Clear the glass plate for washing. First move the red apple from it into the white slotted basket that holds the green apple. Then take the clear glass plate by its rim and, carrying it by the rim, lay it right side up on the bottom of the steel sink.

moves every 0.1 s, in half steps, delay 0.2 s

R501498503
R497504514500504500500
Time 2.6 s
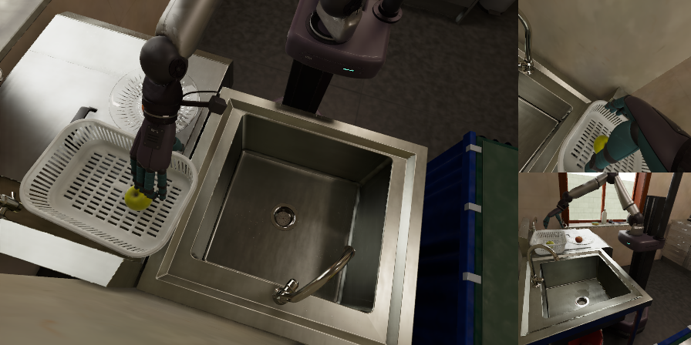C568 R467651309500600500472500404096t515488623i521606624m504606625r487607622l472604602e512560405

R488512534500510500500t500501500i500499500m500499500r500499500
R475524563500516500500
R464534589500524500500l500499500
R457542610500530500500
R453548619500532500500t500502501i500498501m500497500r500498500l500498501
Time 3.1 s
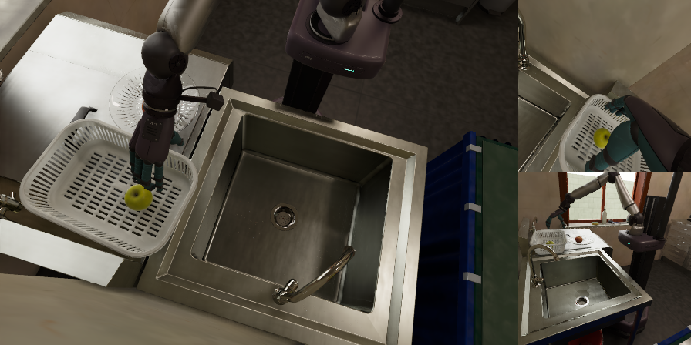C568 R464654316500600500466500406096t515489623i521604624m504606625r487606622l472604602e513559407

R453548621500534500500t500500501i500500501m500499500r500499500l500500501
R452550623500534500500t500502501i500498501m500498500r500498500l500499501
R450550622500534500500t500501500i500499500m500501500r500501500l500500501
R450550622500534500500m500499500r500499500
R452550623500534500500r500500499
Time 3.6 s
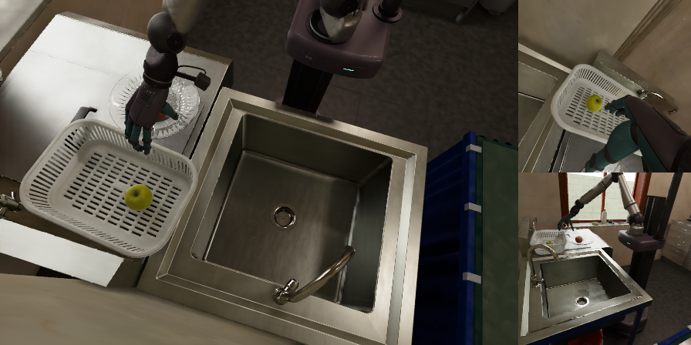C568 R453665342500600500444500417096t515490624i521603625m504604625r488604622l472602604e513557416

R452552623502534501500r500499500
R454552617502532501500l501498501
R458554606500530500500
R466550590500524500500
R474542567499518502500
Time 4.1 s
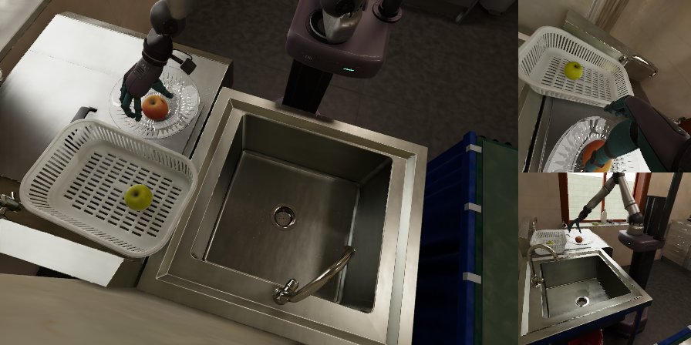C568 R442676368500600500425500434096t515491624i521599626m504603625r488604622l472601604e509559425

R485526541501512503500
R495512520
R500502506t500499500
R502500501500500500500
R502498501
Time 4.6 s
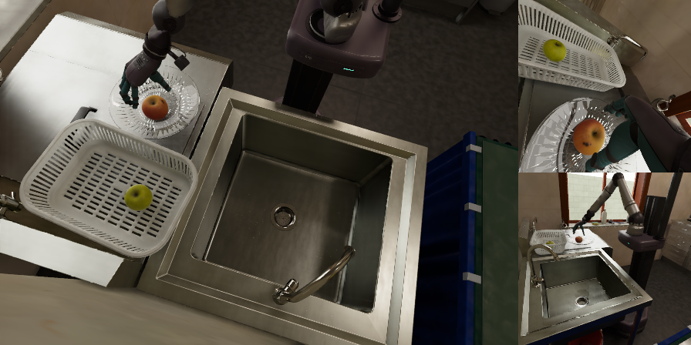C568 R438684380500600500418500443095t515491624i521599626m504603625r488603622l473600604e504563429

hold
R502498501t500501500l499502499
R503510499i500504499l500500501
R503528499
R503550499l500500501
R503564497m500499500l500501499
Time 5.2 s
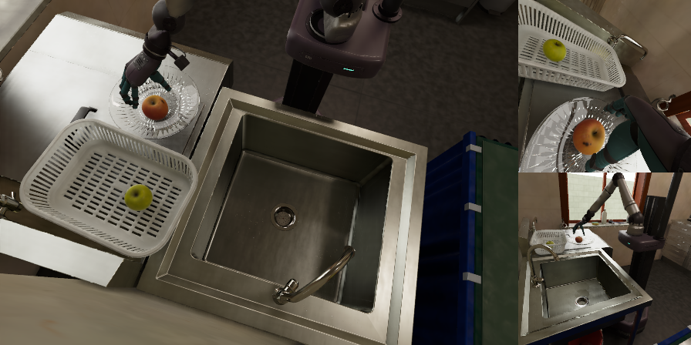C568 R438685380500600500418500443096t515491624i521600626m504603625r488603622l472602604e503564429

R503564497
R503556497l500501500
R503536499l500499501
R502518501
R502504501l500501500
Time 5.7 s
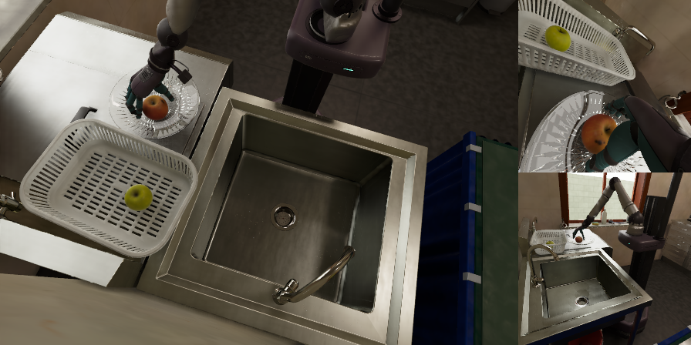C568 R438696379500600500418500443096t515491624i521603625m504602625r488603622l472602603e497572429

Rt500501501m500499500r500499500l500499500
Rt500514501i500490500m500488500r500488500l500490504
Rl500489505
Rt500511500i500490500m500488500r500489500l500488503
Rt500492498i500491499m500488500r500488500l500496500
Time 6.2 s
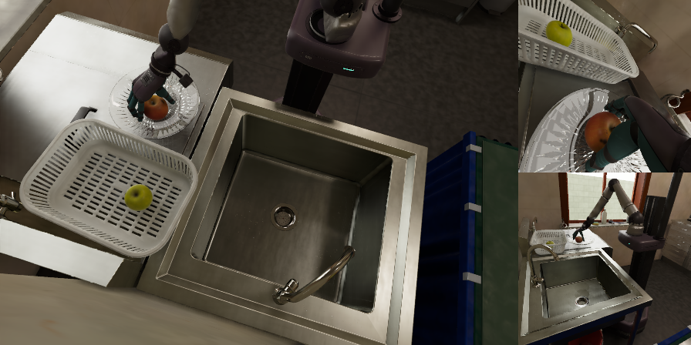C568 R438699379500600500418500443093t515493624i521600626m504600625r488601622l473596606e495573428

Rt500487498i500489500m500501500r500488500l500497500
Ri500489500m500503500r500495500l500497500
Rt500509500i500502500m500500499l500501500
Rt500520501i500500501m500495499l500501500
Rt501526500i500497500m500492499
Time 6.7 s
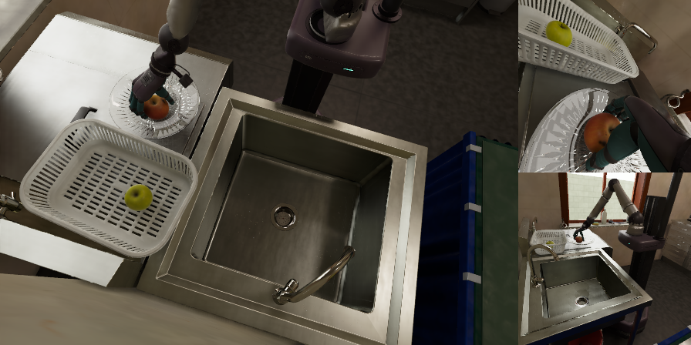C568 R438699379500600500418500443080t515492624i521583626m504590625r488582622l473585609e495573428

Rt501519500m500495500
Rt500517499i500490499m500492499r500498500l500498500
R502498501i500489499m500490499r500497500l500497500
hold
Rt500517499
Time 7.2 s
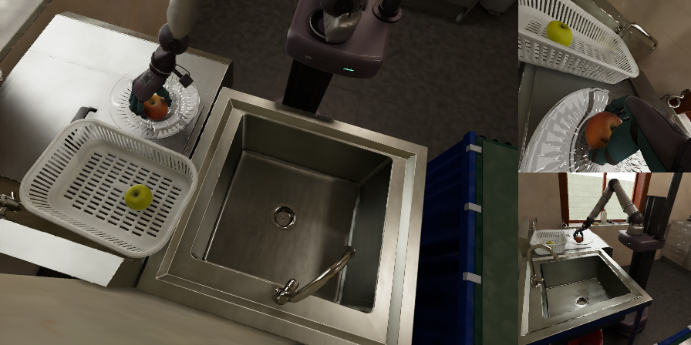C568 R438699379500600500418500443066t516506625i521586626m504588625r488584622l473585609e495573428

Rt500518499r500498500
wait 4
R504496501
hold
hold
hold
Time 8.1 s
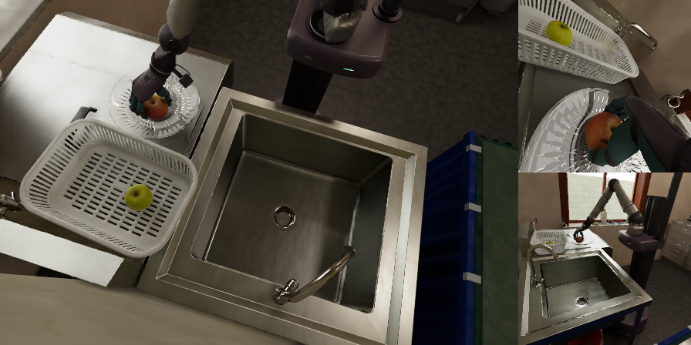C568 R438699379500600500418500443065t516505625i521584625m504586625r487582622l473583609e495573428

R502472501
R503446499
R498414493
R494396481
R485390465
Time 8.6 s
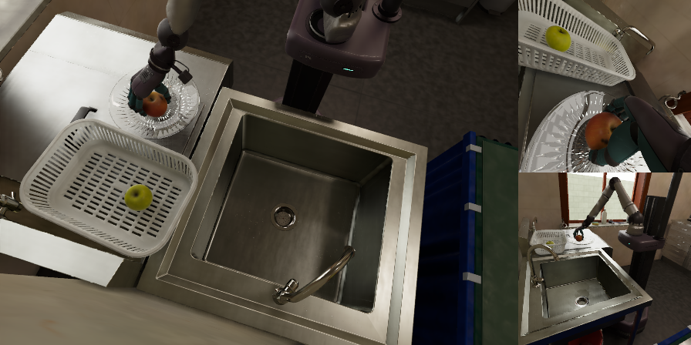C568 R438694379500600500418500443066t516505625i521584625m504586625r487582622l473583609e497571428

R479398452
R478420450
R483444460t499518499m501492499r500498499
R491468478
R497484490
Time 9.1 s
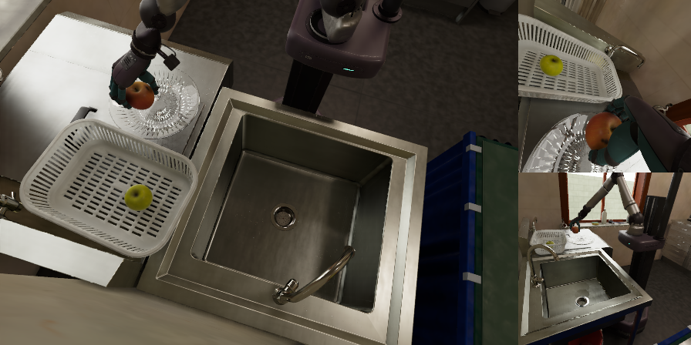C568 R434673370500600500418500443065t516505625i521584625m504586625r487582622l473583609e509560422

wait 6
R501498503
hold
hold
R504498501
hold
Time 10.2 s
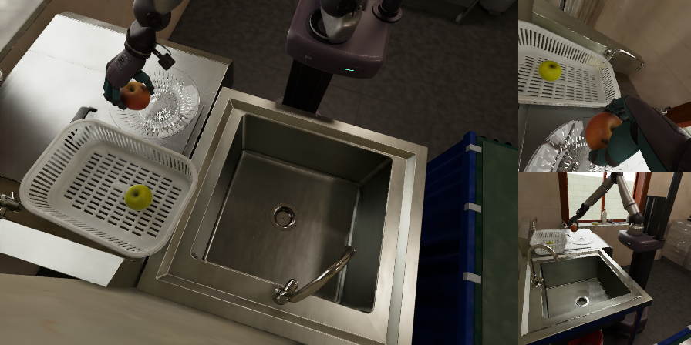C568 R433671368500600500418500443066t515505625i521584625m504586625r487581621l473583609e510559419

R501498498
R492494480500496500500
R483492458500492500500
R472490429500488500500
R463486408500484500500
R455486393500482500500
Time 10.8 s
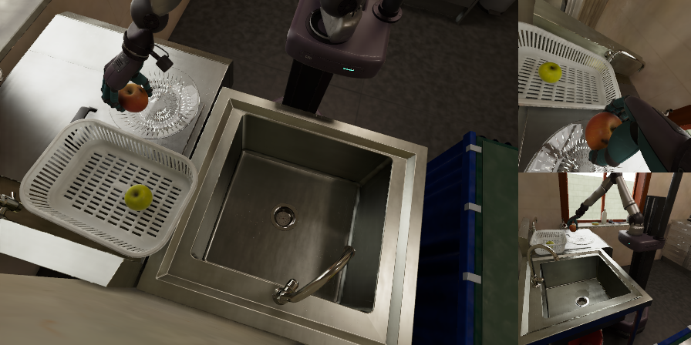C568 R431671365500600500419500441066t515505625i521584625m504586625r487581621l473583609e509560418

R452484390499482502500
R453484388499482502500
R453488388499482502500
R455506393499482502500
R459530400499484502500
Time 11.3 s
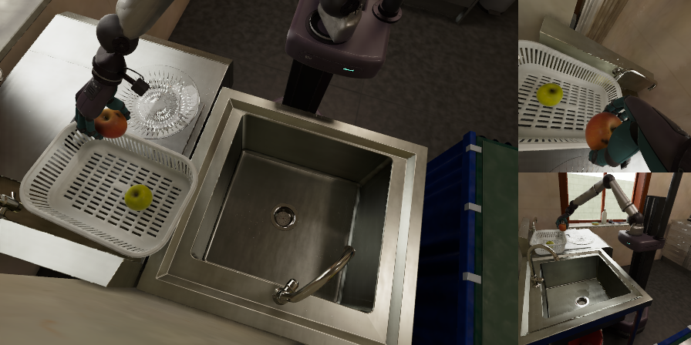C568 R421668343500600500427500431066t515505625i521584625m504586625r487581621l473583609e501570406

R469564425500488500500
R481590453497492501500
R492604480
R498600493497498501500i498491499r501498500
R502580501
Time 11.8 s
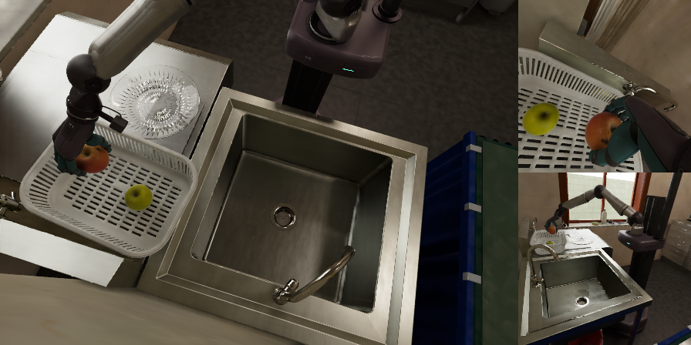C568 R413678323500600501435501424066t515505625i521584625m504586625r487581621l473583609e492589395

R502562501
R503546503
R502536501t500514500i500493500m500494499
R502522501t500505500i500498500m500498500r500499500
R502508501t500499500i500501500m500501500r500501500l500501500
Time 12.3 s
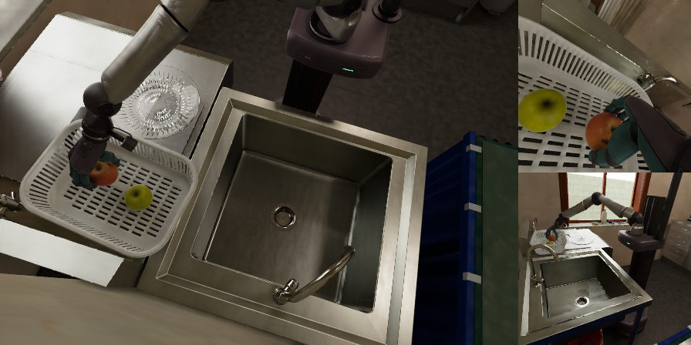C568 R412695322500600500436500423066t515505625i520584625m504586625r488581621l473583609e488600393

Rt500497500i500503500m500503500r500504500l500504500
Rt500495500i500505500m500505500r500506500l500505500
Rt500490500i500512500m500512500r500515500l500514496
Ri500512500m500510500
Rt500497500i500508500m500506500r500510500
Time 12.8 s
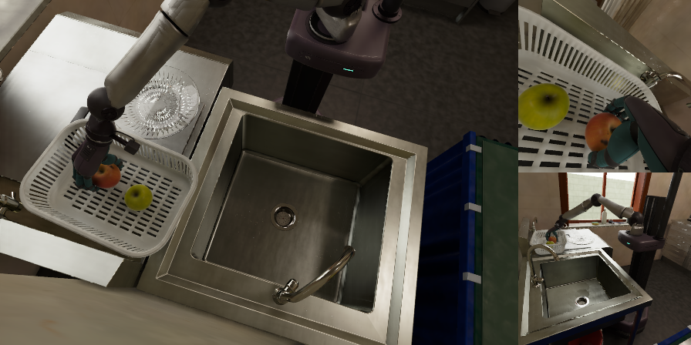C568 R412699322500600499436500423073t515501624i521587625m504589625r488585621l472587609e487602393

Rt500502500
hold
Rl500501500
hold
hold
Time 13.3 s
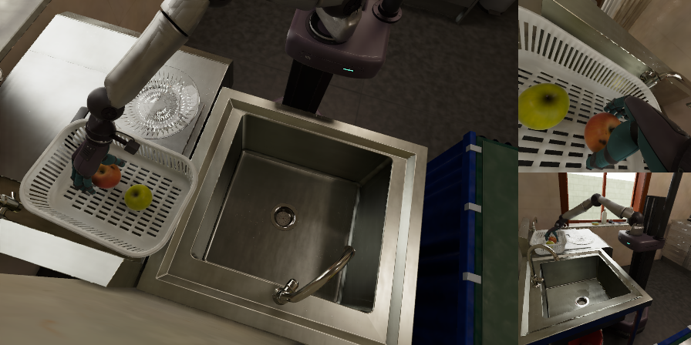C568 R412699322500600500436500423088t515495625i521598625m504598625r488598622l472598606e487602393

R502474501
R502446501
R502406501500504500500
R502380505499508497500
R504366518494518492500
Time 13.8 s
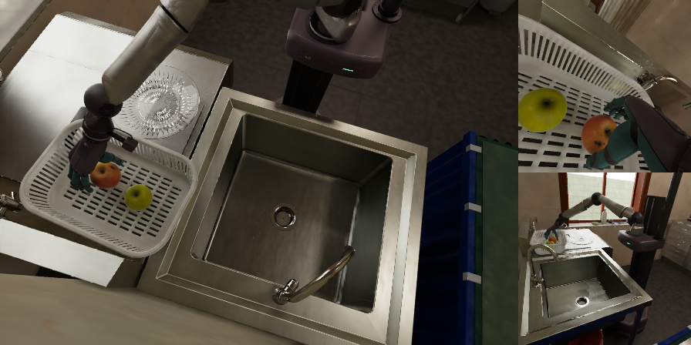C568 R412693322500600499436500423088t515495625i521598625m504598625r488598622l473598606e488600393

R506370538489530483500t500504500i500495500m500496500r500496500l500498501
R507400570485546476500t500504501i500498501m500498501
R512436598481560470500t500503500i500496500m500495500r500496500l500496502
R516474622478570467500t500503500i500496500m500495500r500495500l500496502
R518494640475578463500t500508499i500492499r500495500l500496502
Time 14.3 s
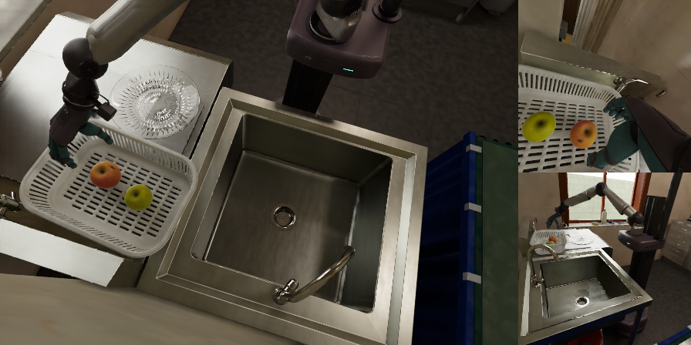C568 R413668329510599492421502438083t515499625i521596626m504596625r488595622l473596607e495582397

R521508650474580461500t500508499i500497499m500495500r500495500l500496501
R520510652474582459500t500507500i500492500m500495500r500495500l500496501
R523512650474582459500t499504500m500495500r500495500l500495501
R523512650474582459500t499505500m500495500r500495500l499498500
R525512651476580462500i500495500m500495500r500495500l499501499
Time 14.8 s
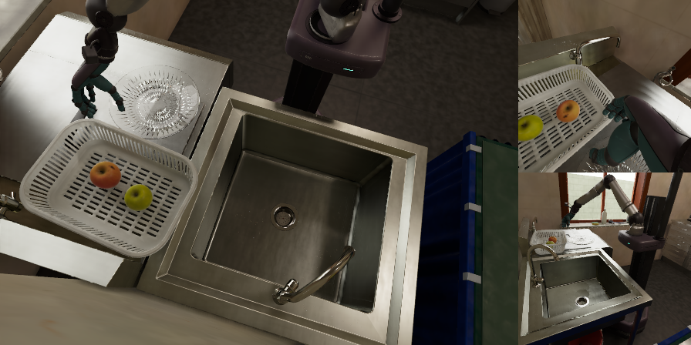C568 R418667359523590462403522491065t515508624i521587625m504588625r488588622l473586610e501569410

R527512652476580462500t500504500i500495500m500490500r500495500l499497498
R527512650476580462500t500504500m500495500r500495500l499497498
R527512650474580461500t500509500i500495500m500495500r500495500
R528514648474580461500t500504500i500495500m500495500r500495500
R527518644474578461500t500509500i500494500r500495500l500495500
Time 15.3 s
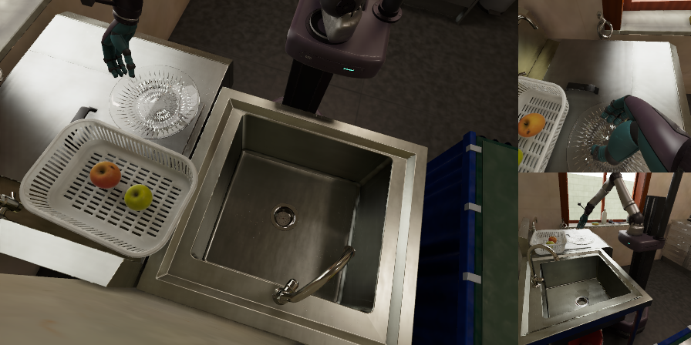C568 R423670391514573433424552540050t515514624i521579626m504579625r488580622l473579610e506562421

R526530630477572464500t500503500i500494500m500495500r500495500
R520542616480566467500t500504500i500494500m500495500r500495500l500494500
R517556595484556473500t500504500i500495500m500495500r500495500l500495500
R510564578487546478500i500496500m500495500r500495500l500496500
R506562553491532484500t500501500i500499500m500499500r500496500
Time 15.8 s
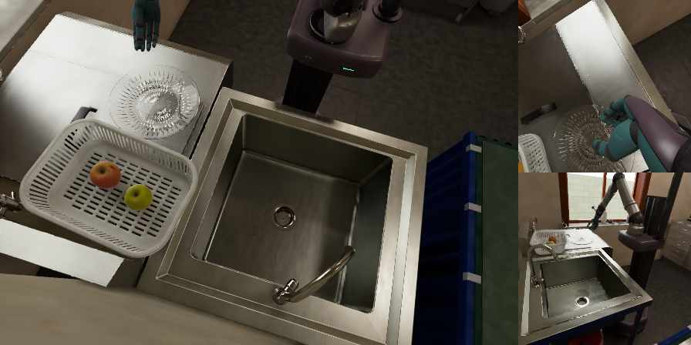C568 R427676419489558419471576558034t515522624i521570626m504571625r488573622l472573609e505563430

R504554536493520489500t500505499i500496499m500498500
R502534518t500501500i500499500m499500500
R502516507498504499500t500504499i500497499m500498499
Rt500500501i500501500m500499500
hold
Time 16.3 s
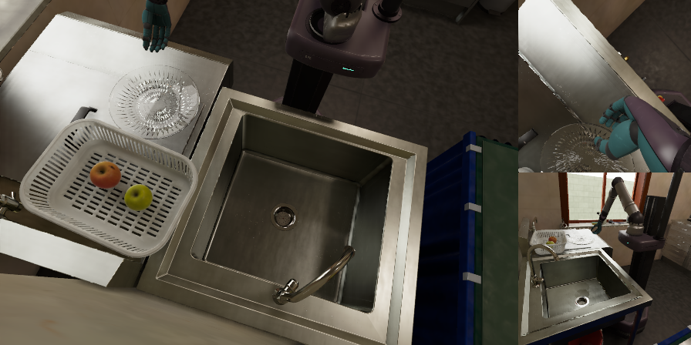C568 R427687429479554419491582557026t515526624i521566625m504568625r488568622l472570609e498570436

Rt500499500
hold
hold
hold
R501498498
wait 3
R503518492
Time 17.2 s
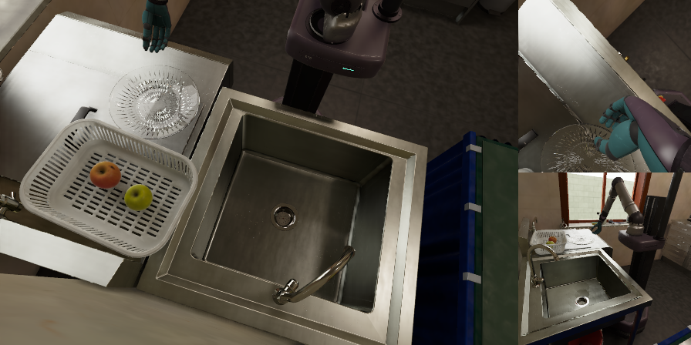C568 R427687429478554419491582557026t515526624i521567625m504567625r488568622l472570609e498570436

R506536483
R507552475
R507552469
R509544463
R508532458
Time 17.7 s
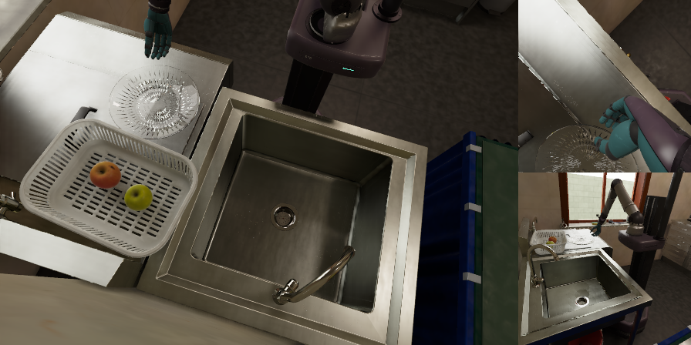C568 R428695425479554419491582557026t515526624i521567625m504567625r488568622l472570609e495574436

R510522455
R510516455
R510514459
R509512463t500504500i500497500m500497500r500496500l500496500
R506510477t501506499m500498499r500494500l500494500
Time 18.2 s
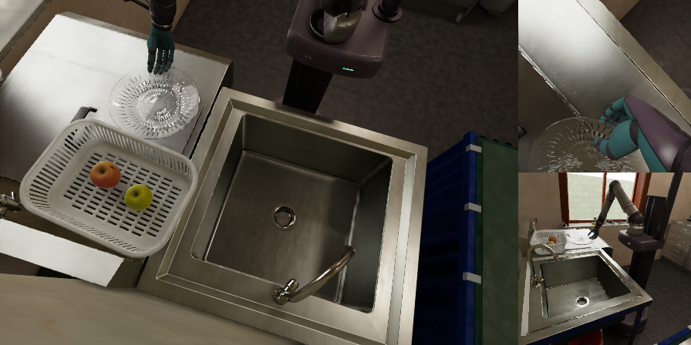C568 R429700416478554419491582557026t515526624i521567625m504567625r488568622l472570609e493576433

R503508491t501514496i500493498m500496498
R501508503t502520493i500490497m500495498
R501506504t502522491i500488496m500495498
Rt502515494
R501500503t501511496i500490497m500495499r500497500l500497500
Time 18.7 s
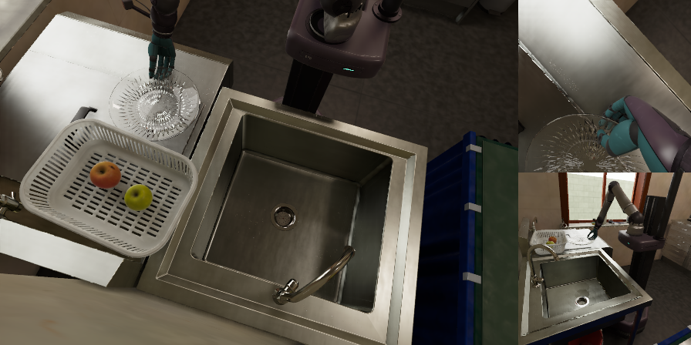C568 R430703413478554419491582557004t516543619i521561624m504562623r488562622l472565609e493577432

Ri499489496l500496500
Rt501512495i499488496m500495499r500496500l500496500
Rt501513494i499488496m501495499r500497500l500497500
Rt501514494l500498500
Ri500488496r500498500l500498500
Rt502516494i500488496m500495499r500496498l501498500
Rt502516493
Ri499487495m500494498l500498500
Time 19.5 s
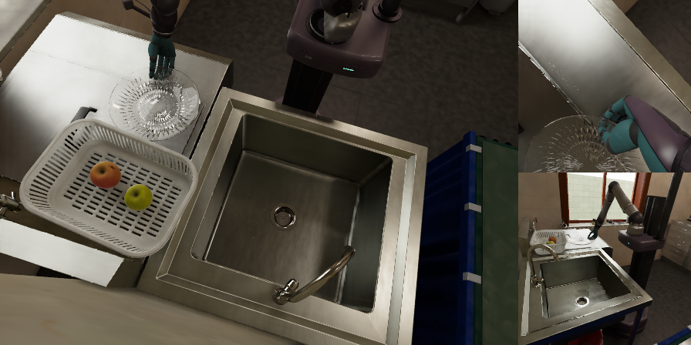C568 R430703414478554419491582557000t517545620i521558624m505558624r488558622l472558609e492578432

R503498499498500499500t501517492r500497499
R502496501492500499500
R503492503484500498500
R506486508473500499500
R507480511465502498500t502518492i500485495m500492497l501499500
R508478513458502498500
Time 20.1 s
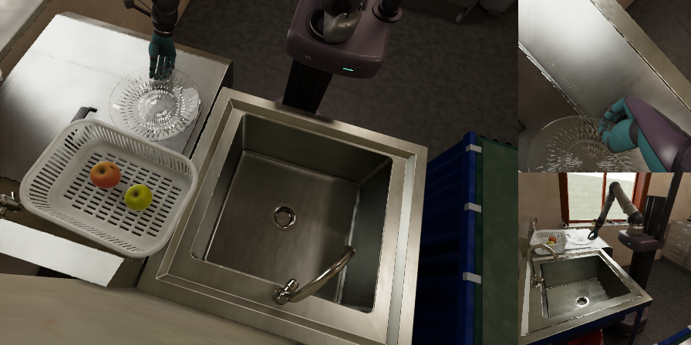C568 R430702414479547414491586550000t516545621i520558624m504558625r487558622l472557609e492579438

R506476513456502497500e505528587
R505474515456500497500t502522489l500498500
R505470515456500497500
R503460516460498499500
R497450516465494498500
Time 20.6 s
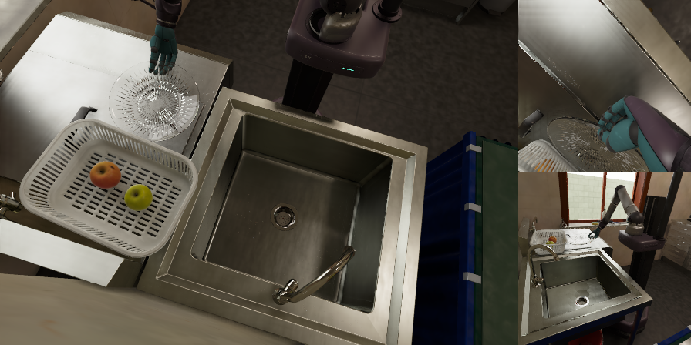C568 R431697416478522405493597524001t516542622i521557625m504558625r487558622l473555609e493583452

R492444516473492499500t504524488m501488496r501496499
R493448514480492497500
R495464509
R499480504
hold
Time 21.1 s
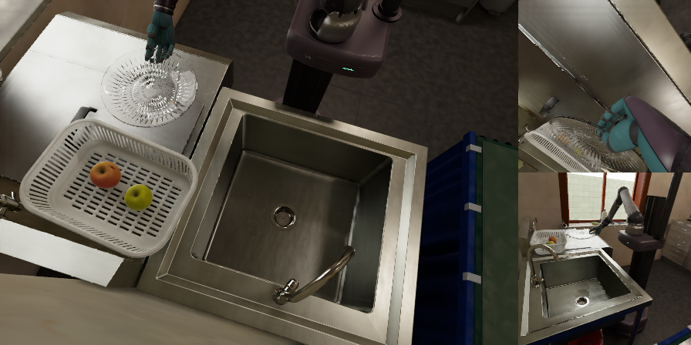C568 R430686420482504402494600505002t516542622i521557625m505560626r487559623l472554609e495585460

hold
hold
R521496488494494500500
R544498478494488500500
R575498463494478500500t504525487i499487495m500488495e501484479
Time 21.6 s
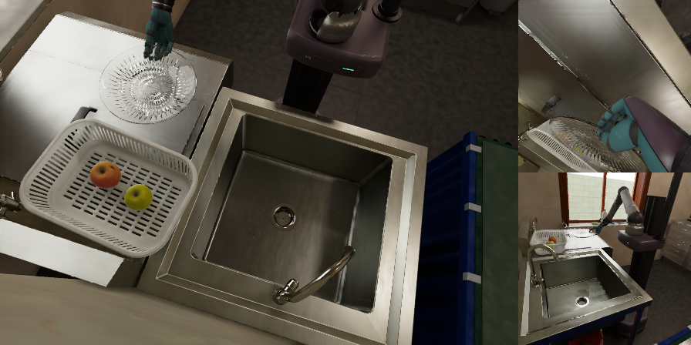C568 R430685420483503401494600504002t516541622i521557625m505560626r487559623l472554609e495585460

R598498452494472498500e501478468
R617498440492466497500e504474470
R626498432494462498500e508474477
R631498426494460498500e508474477
R629498419494462498500e507476475
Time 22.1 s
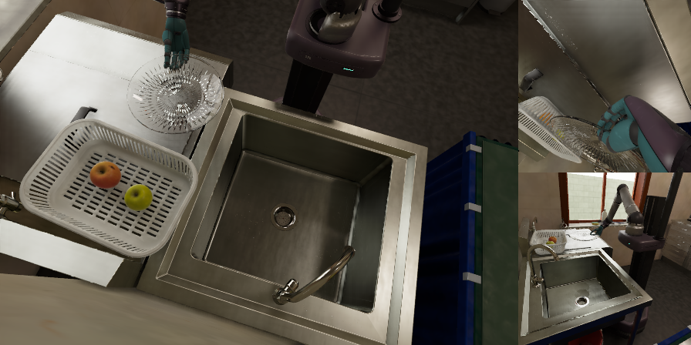C568 R452685409504502400494600501002t516542622i522557625m505560626r487559623l472554609e497579454

R627498412496464499500e504478470
R623498406496464499500e501482467
R618498402496466499500t505526487r500497499e499484461
R614500396496468499500e495490456
R609500390496470499500e491496459
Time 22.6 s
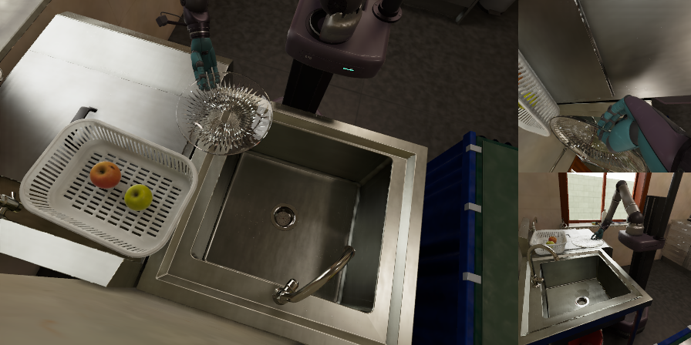C568 R480685389532502405493600500002t516542622i522557625m505560626r487559623l472554609e498574447

R605500385496470499500e487502459
R598500380498472499500e485506452
R595500377498474499500e482510438
R591500375498476499500e481512427
R590500373499476497500e482516419
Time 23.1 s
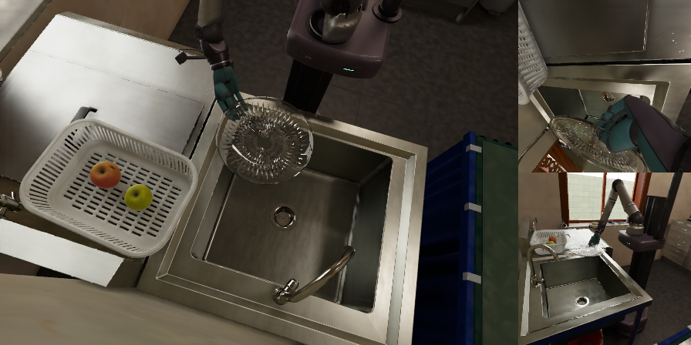C568 R501686367550503413492600499002t516542623i522557625m505560626r487559623l472554609e496573438

R588500372499476497500e484520414
R588502372498476499500e489524407
R587510374498478499500e489532399
R588522378500478500500t505527486i498488495m500487494e494540392
R581546387501480503500e491560388
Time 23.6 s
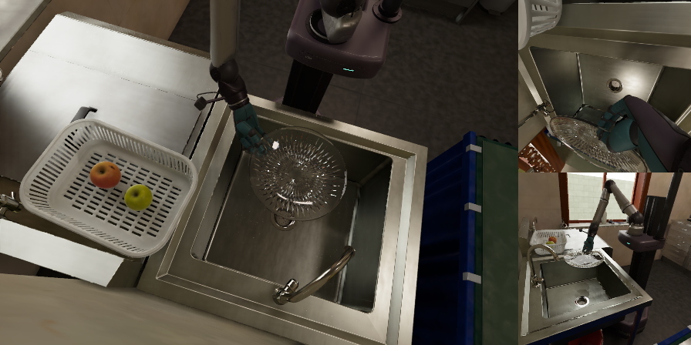C568 R522687336566505425490599498002t516542623i522557625m505560626r487559623l472554609e493578415

R574568399501482503500e487578393
R560594422502488505500e483598405
R546614442502492507500e482610419
R531628466502496507500e475624444
R519636483504498508500i500487496r501498500e476632462
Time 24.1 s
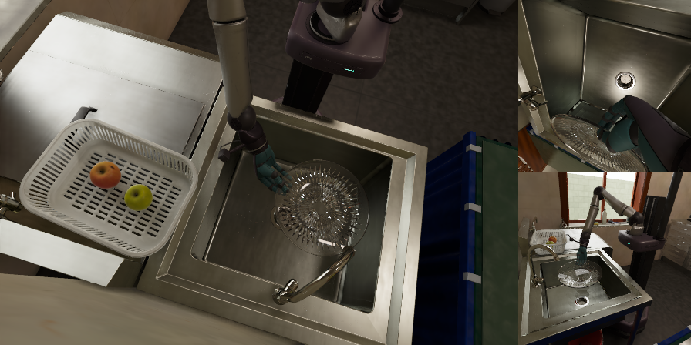C568 R538704315575510434485599499002t516542622i520558625m504560625r487559622l472554609e491594392

R513638494504500508500e479636476
R509640499503500510500e484634486
R511638500504500508500
R508634501504500508500e505628487
R510618501504500508500e510610491
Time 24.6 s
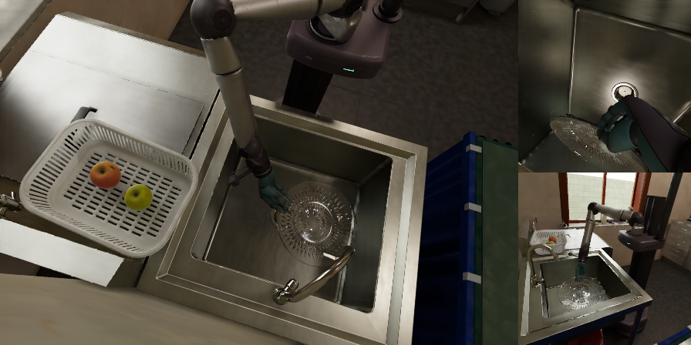C568 R541732312575518436477597501002t516542622i521558626m504560625r488559623l472554609e487618386

R508598501503502510500e513592492
R509574499504502512500e513566492
R506560500505502515500t505527485e513550492
R504544501507500515500
R503534503507500515500e510524489
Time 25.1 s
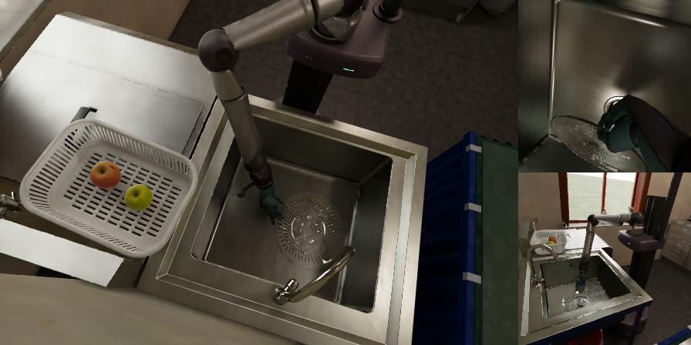C568 R543758311572530437466594506002t516542622i521558626m504560625r488559623l472554609e489643384

R503528503508502513500e512512483
R503528503507502515500t506528484e518510474
R500530500508502518500e516512478
R497528501508502518500e514516484
R499528502510502519500e518516479
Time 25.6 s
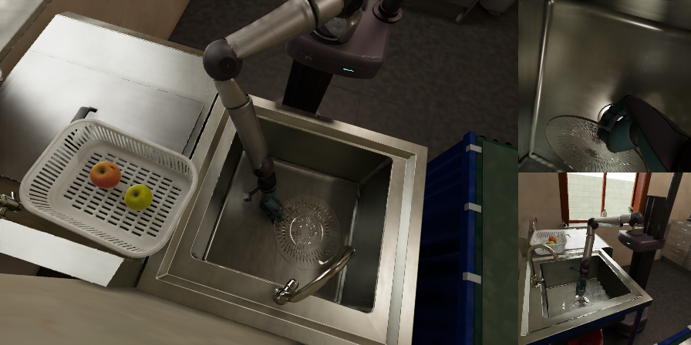C568 R543765312567541438456589511000t517544622i521558626m504558625r488559623l472554609e491647383

R499528502511502517500i499485494e518514479
R499526502509502516500t504525486m500488494e518512479
R499522502508502513500e518512479
R501514503t504524486l501498499e515506482
R501504503502500505500e508502490
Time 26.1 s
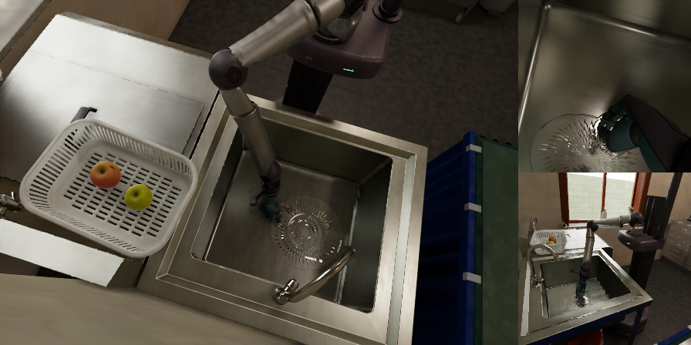C568 R542772312560554441444581518000t517546621i520559626m504558625r488558623l472554609e494650379

R499500502502500501500e504500495
R499498502502500501500e501500498
Re501498496
R499498502503500499500e501498496
R499496502e501496496
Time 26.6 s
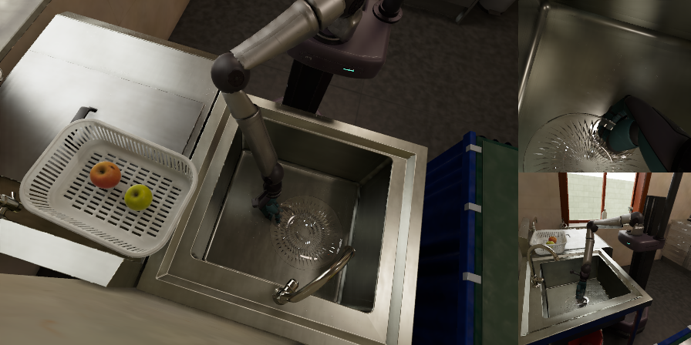C568 R542774312558557442442579520000t517546621i520559626m503558625r488558623l472554609e496652378

Re502496494
hold
R501498503502500501500t503518491i500487496m501491496r500499500l501499500
R504496501t501506498i500496499m500497499r500499500l500499500
Rt500499500i500501500m500501500r500501500l500501500
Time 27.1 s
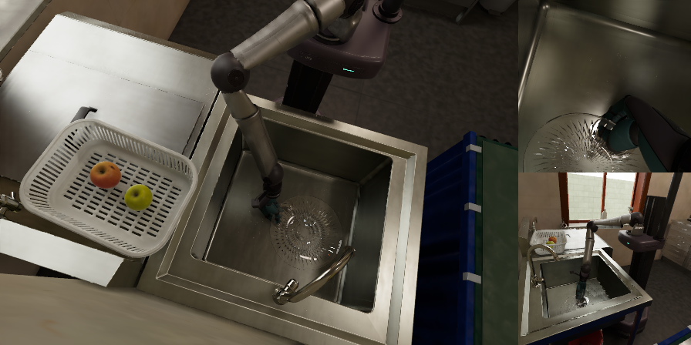C568 R542773312558558442442579521000t517546621i520559626m503558625r488558623l472554609e496652378

R506494500t500497500i500503500m500503500r500503500l500501499
R506492500t500500499i500500499m500500499r500501500l501500500
R506492500t500499500i500501500m500501500r500502500l500501500
R502492501t500490501i500507499m500507499r500508499l501512500
R489494507t499486502i500508499m501509499r500507499l501513499
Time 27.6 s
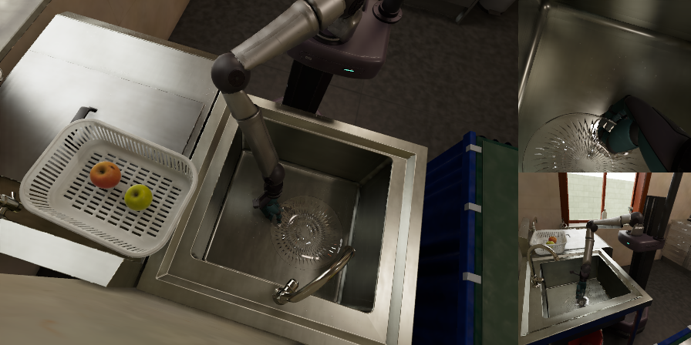C568 R543773312558558443442579521002t517544621i520562626m503561625r488560623l472557610e496651377

R471494511t499486503i501507499m501509499r500506499l501512499
R453490517t499491502
R444484520i502499499l500501500
R441474523t499497501i501497500m500497501
R443460522t499496501i500498501m500498501r500502500l500501500
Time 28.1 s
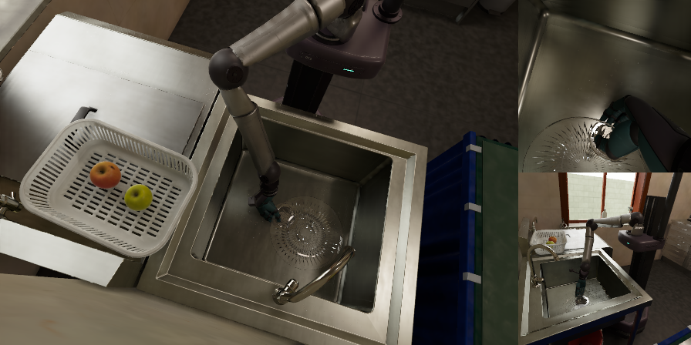C568 R536771314558558443442579521028t516529624i521570625m504571625r488568622l472571609e494646378

R458430517
R473404511t500495500i500503500m500502500r500504500l500504500
R487382506499502502500
R496376505501504504500t500495500i500505500m500504500r500504500l500504500e497382509
R501372503502506505500t500496500i500505500m500504500r500504500l500504500e506378508
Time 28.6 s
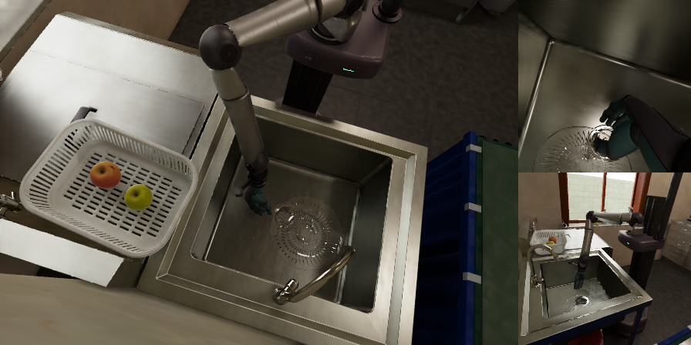C568 R527755317557558443442578521033t515523624i521571625m504571626r488571622l472573609e490628380

R504370501504508508500t500495500i500505500m500505500r500505500l500505500
R504370501504508508500t500494500i500505500m500506500r500506500l500505500
R506370502504508508500i500504500l500505500
R506370502504508508500t500494500i500506500m500506500r500506500l500506500e554364509
R506370500504508508500e557372520
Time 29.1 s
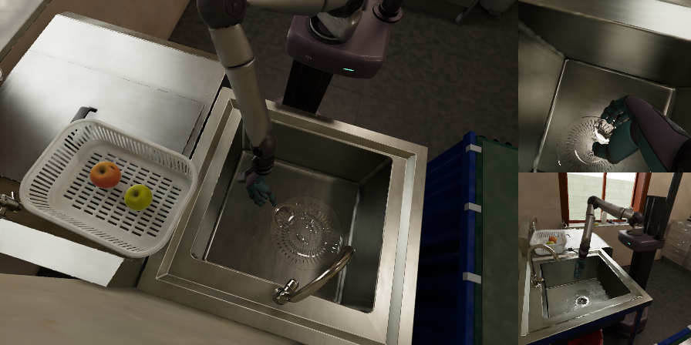C568 R527730317551562441439575526046t515517624i521577626m504577626r488578622l472579609e492606381

R504374499504508508500t500494500i500506500m500506500r500506500l501504501e550388533
R504382501502508507500l501504500e542404543
R504404501502506505500t500495500i500504500m500504500r500504500l500504500
R504430501501504504500
R502460501501502503500
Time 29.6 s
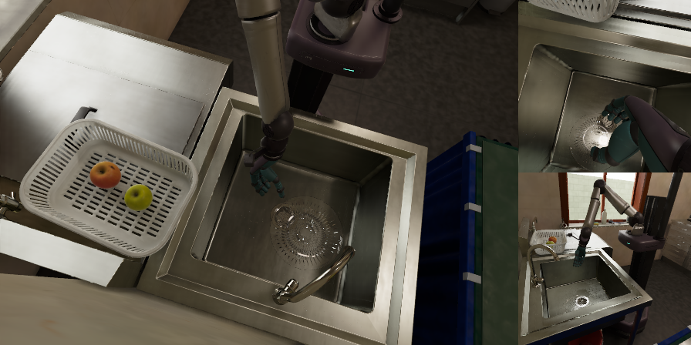C568 R528700317543567440437570533062t515509624i521585626m504585626r488586622l473588609e505575388

R502482501
hold
hold
hold
hold
hold
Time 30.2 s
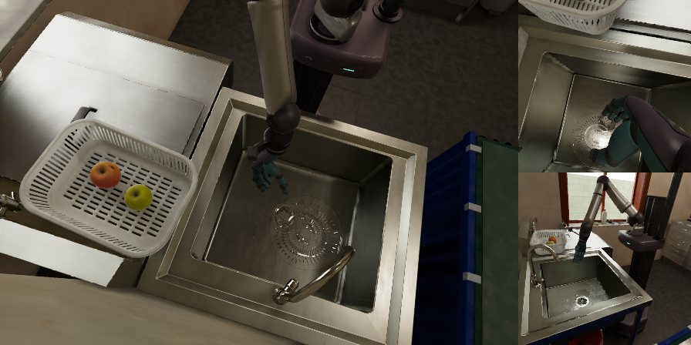C568 R528696317542568440436569534065t515507624i521586626m504586626r488587622l472589609e506572391

R499500504
hold
hold
hold
hold
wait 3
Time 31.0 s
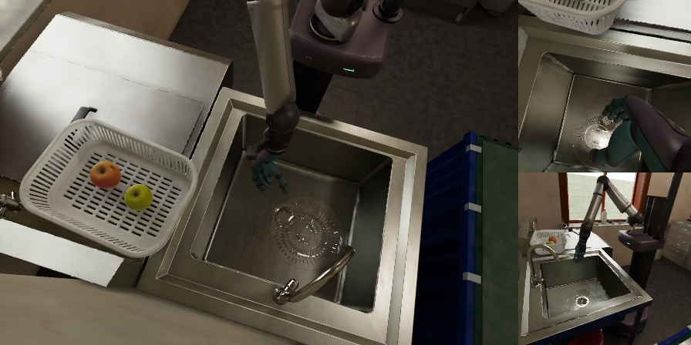C568 R528696317542568440436569534065t515507624i521586626m504586626r488587622l472589609e506572391

hold
hold
hold
hold
hold
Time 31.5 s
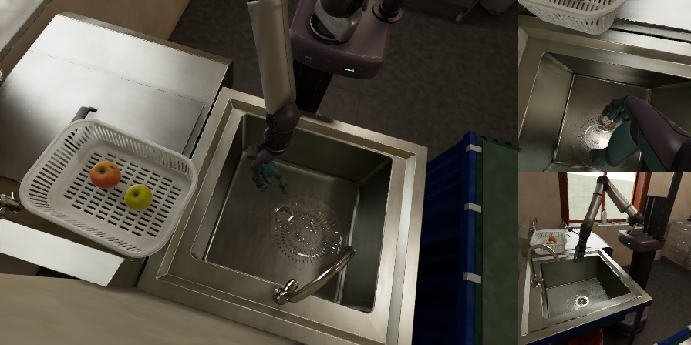C568 R528696317542568440436569534065t515507624i521586626m504586626r488587622l472589609e506572391

done
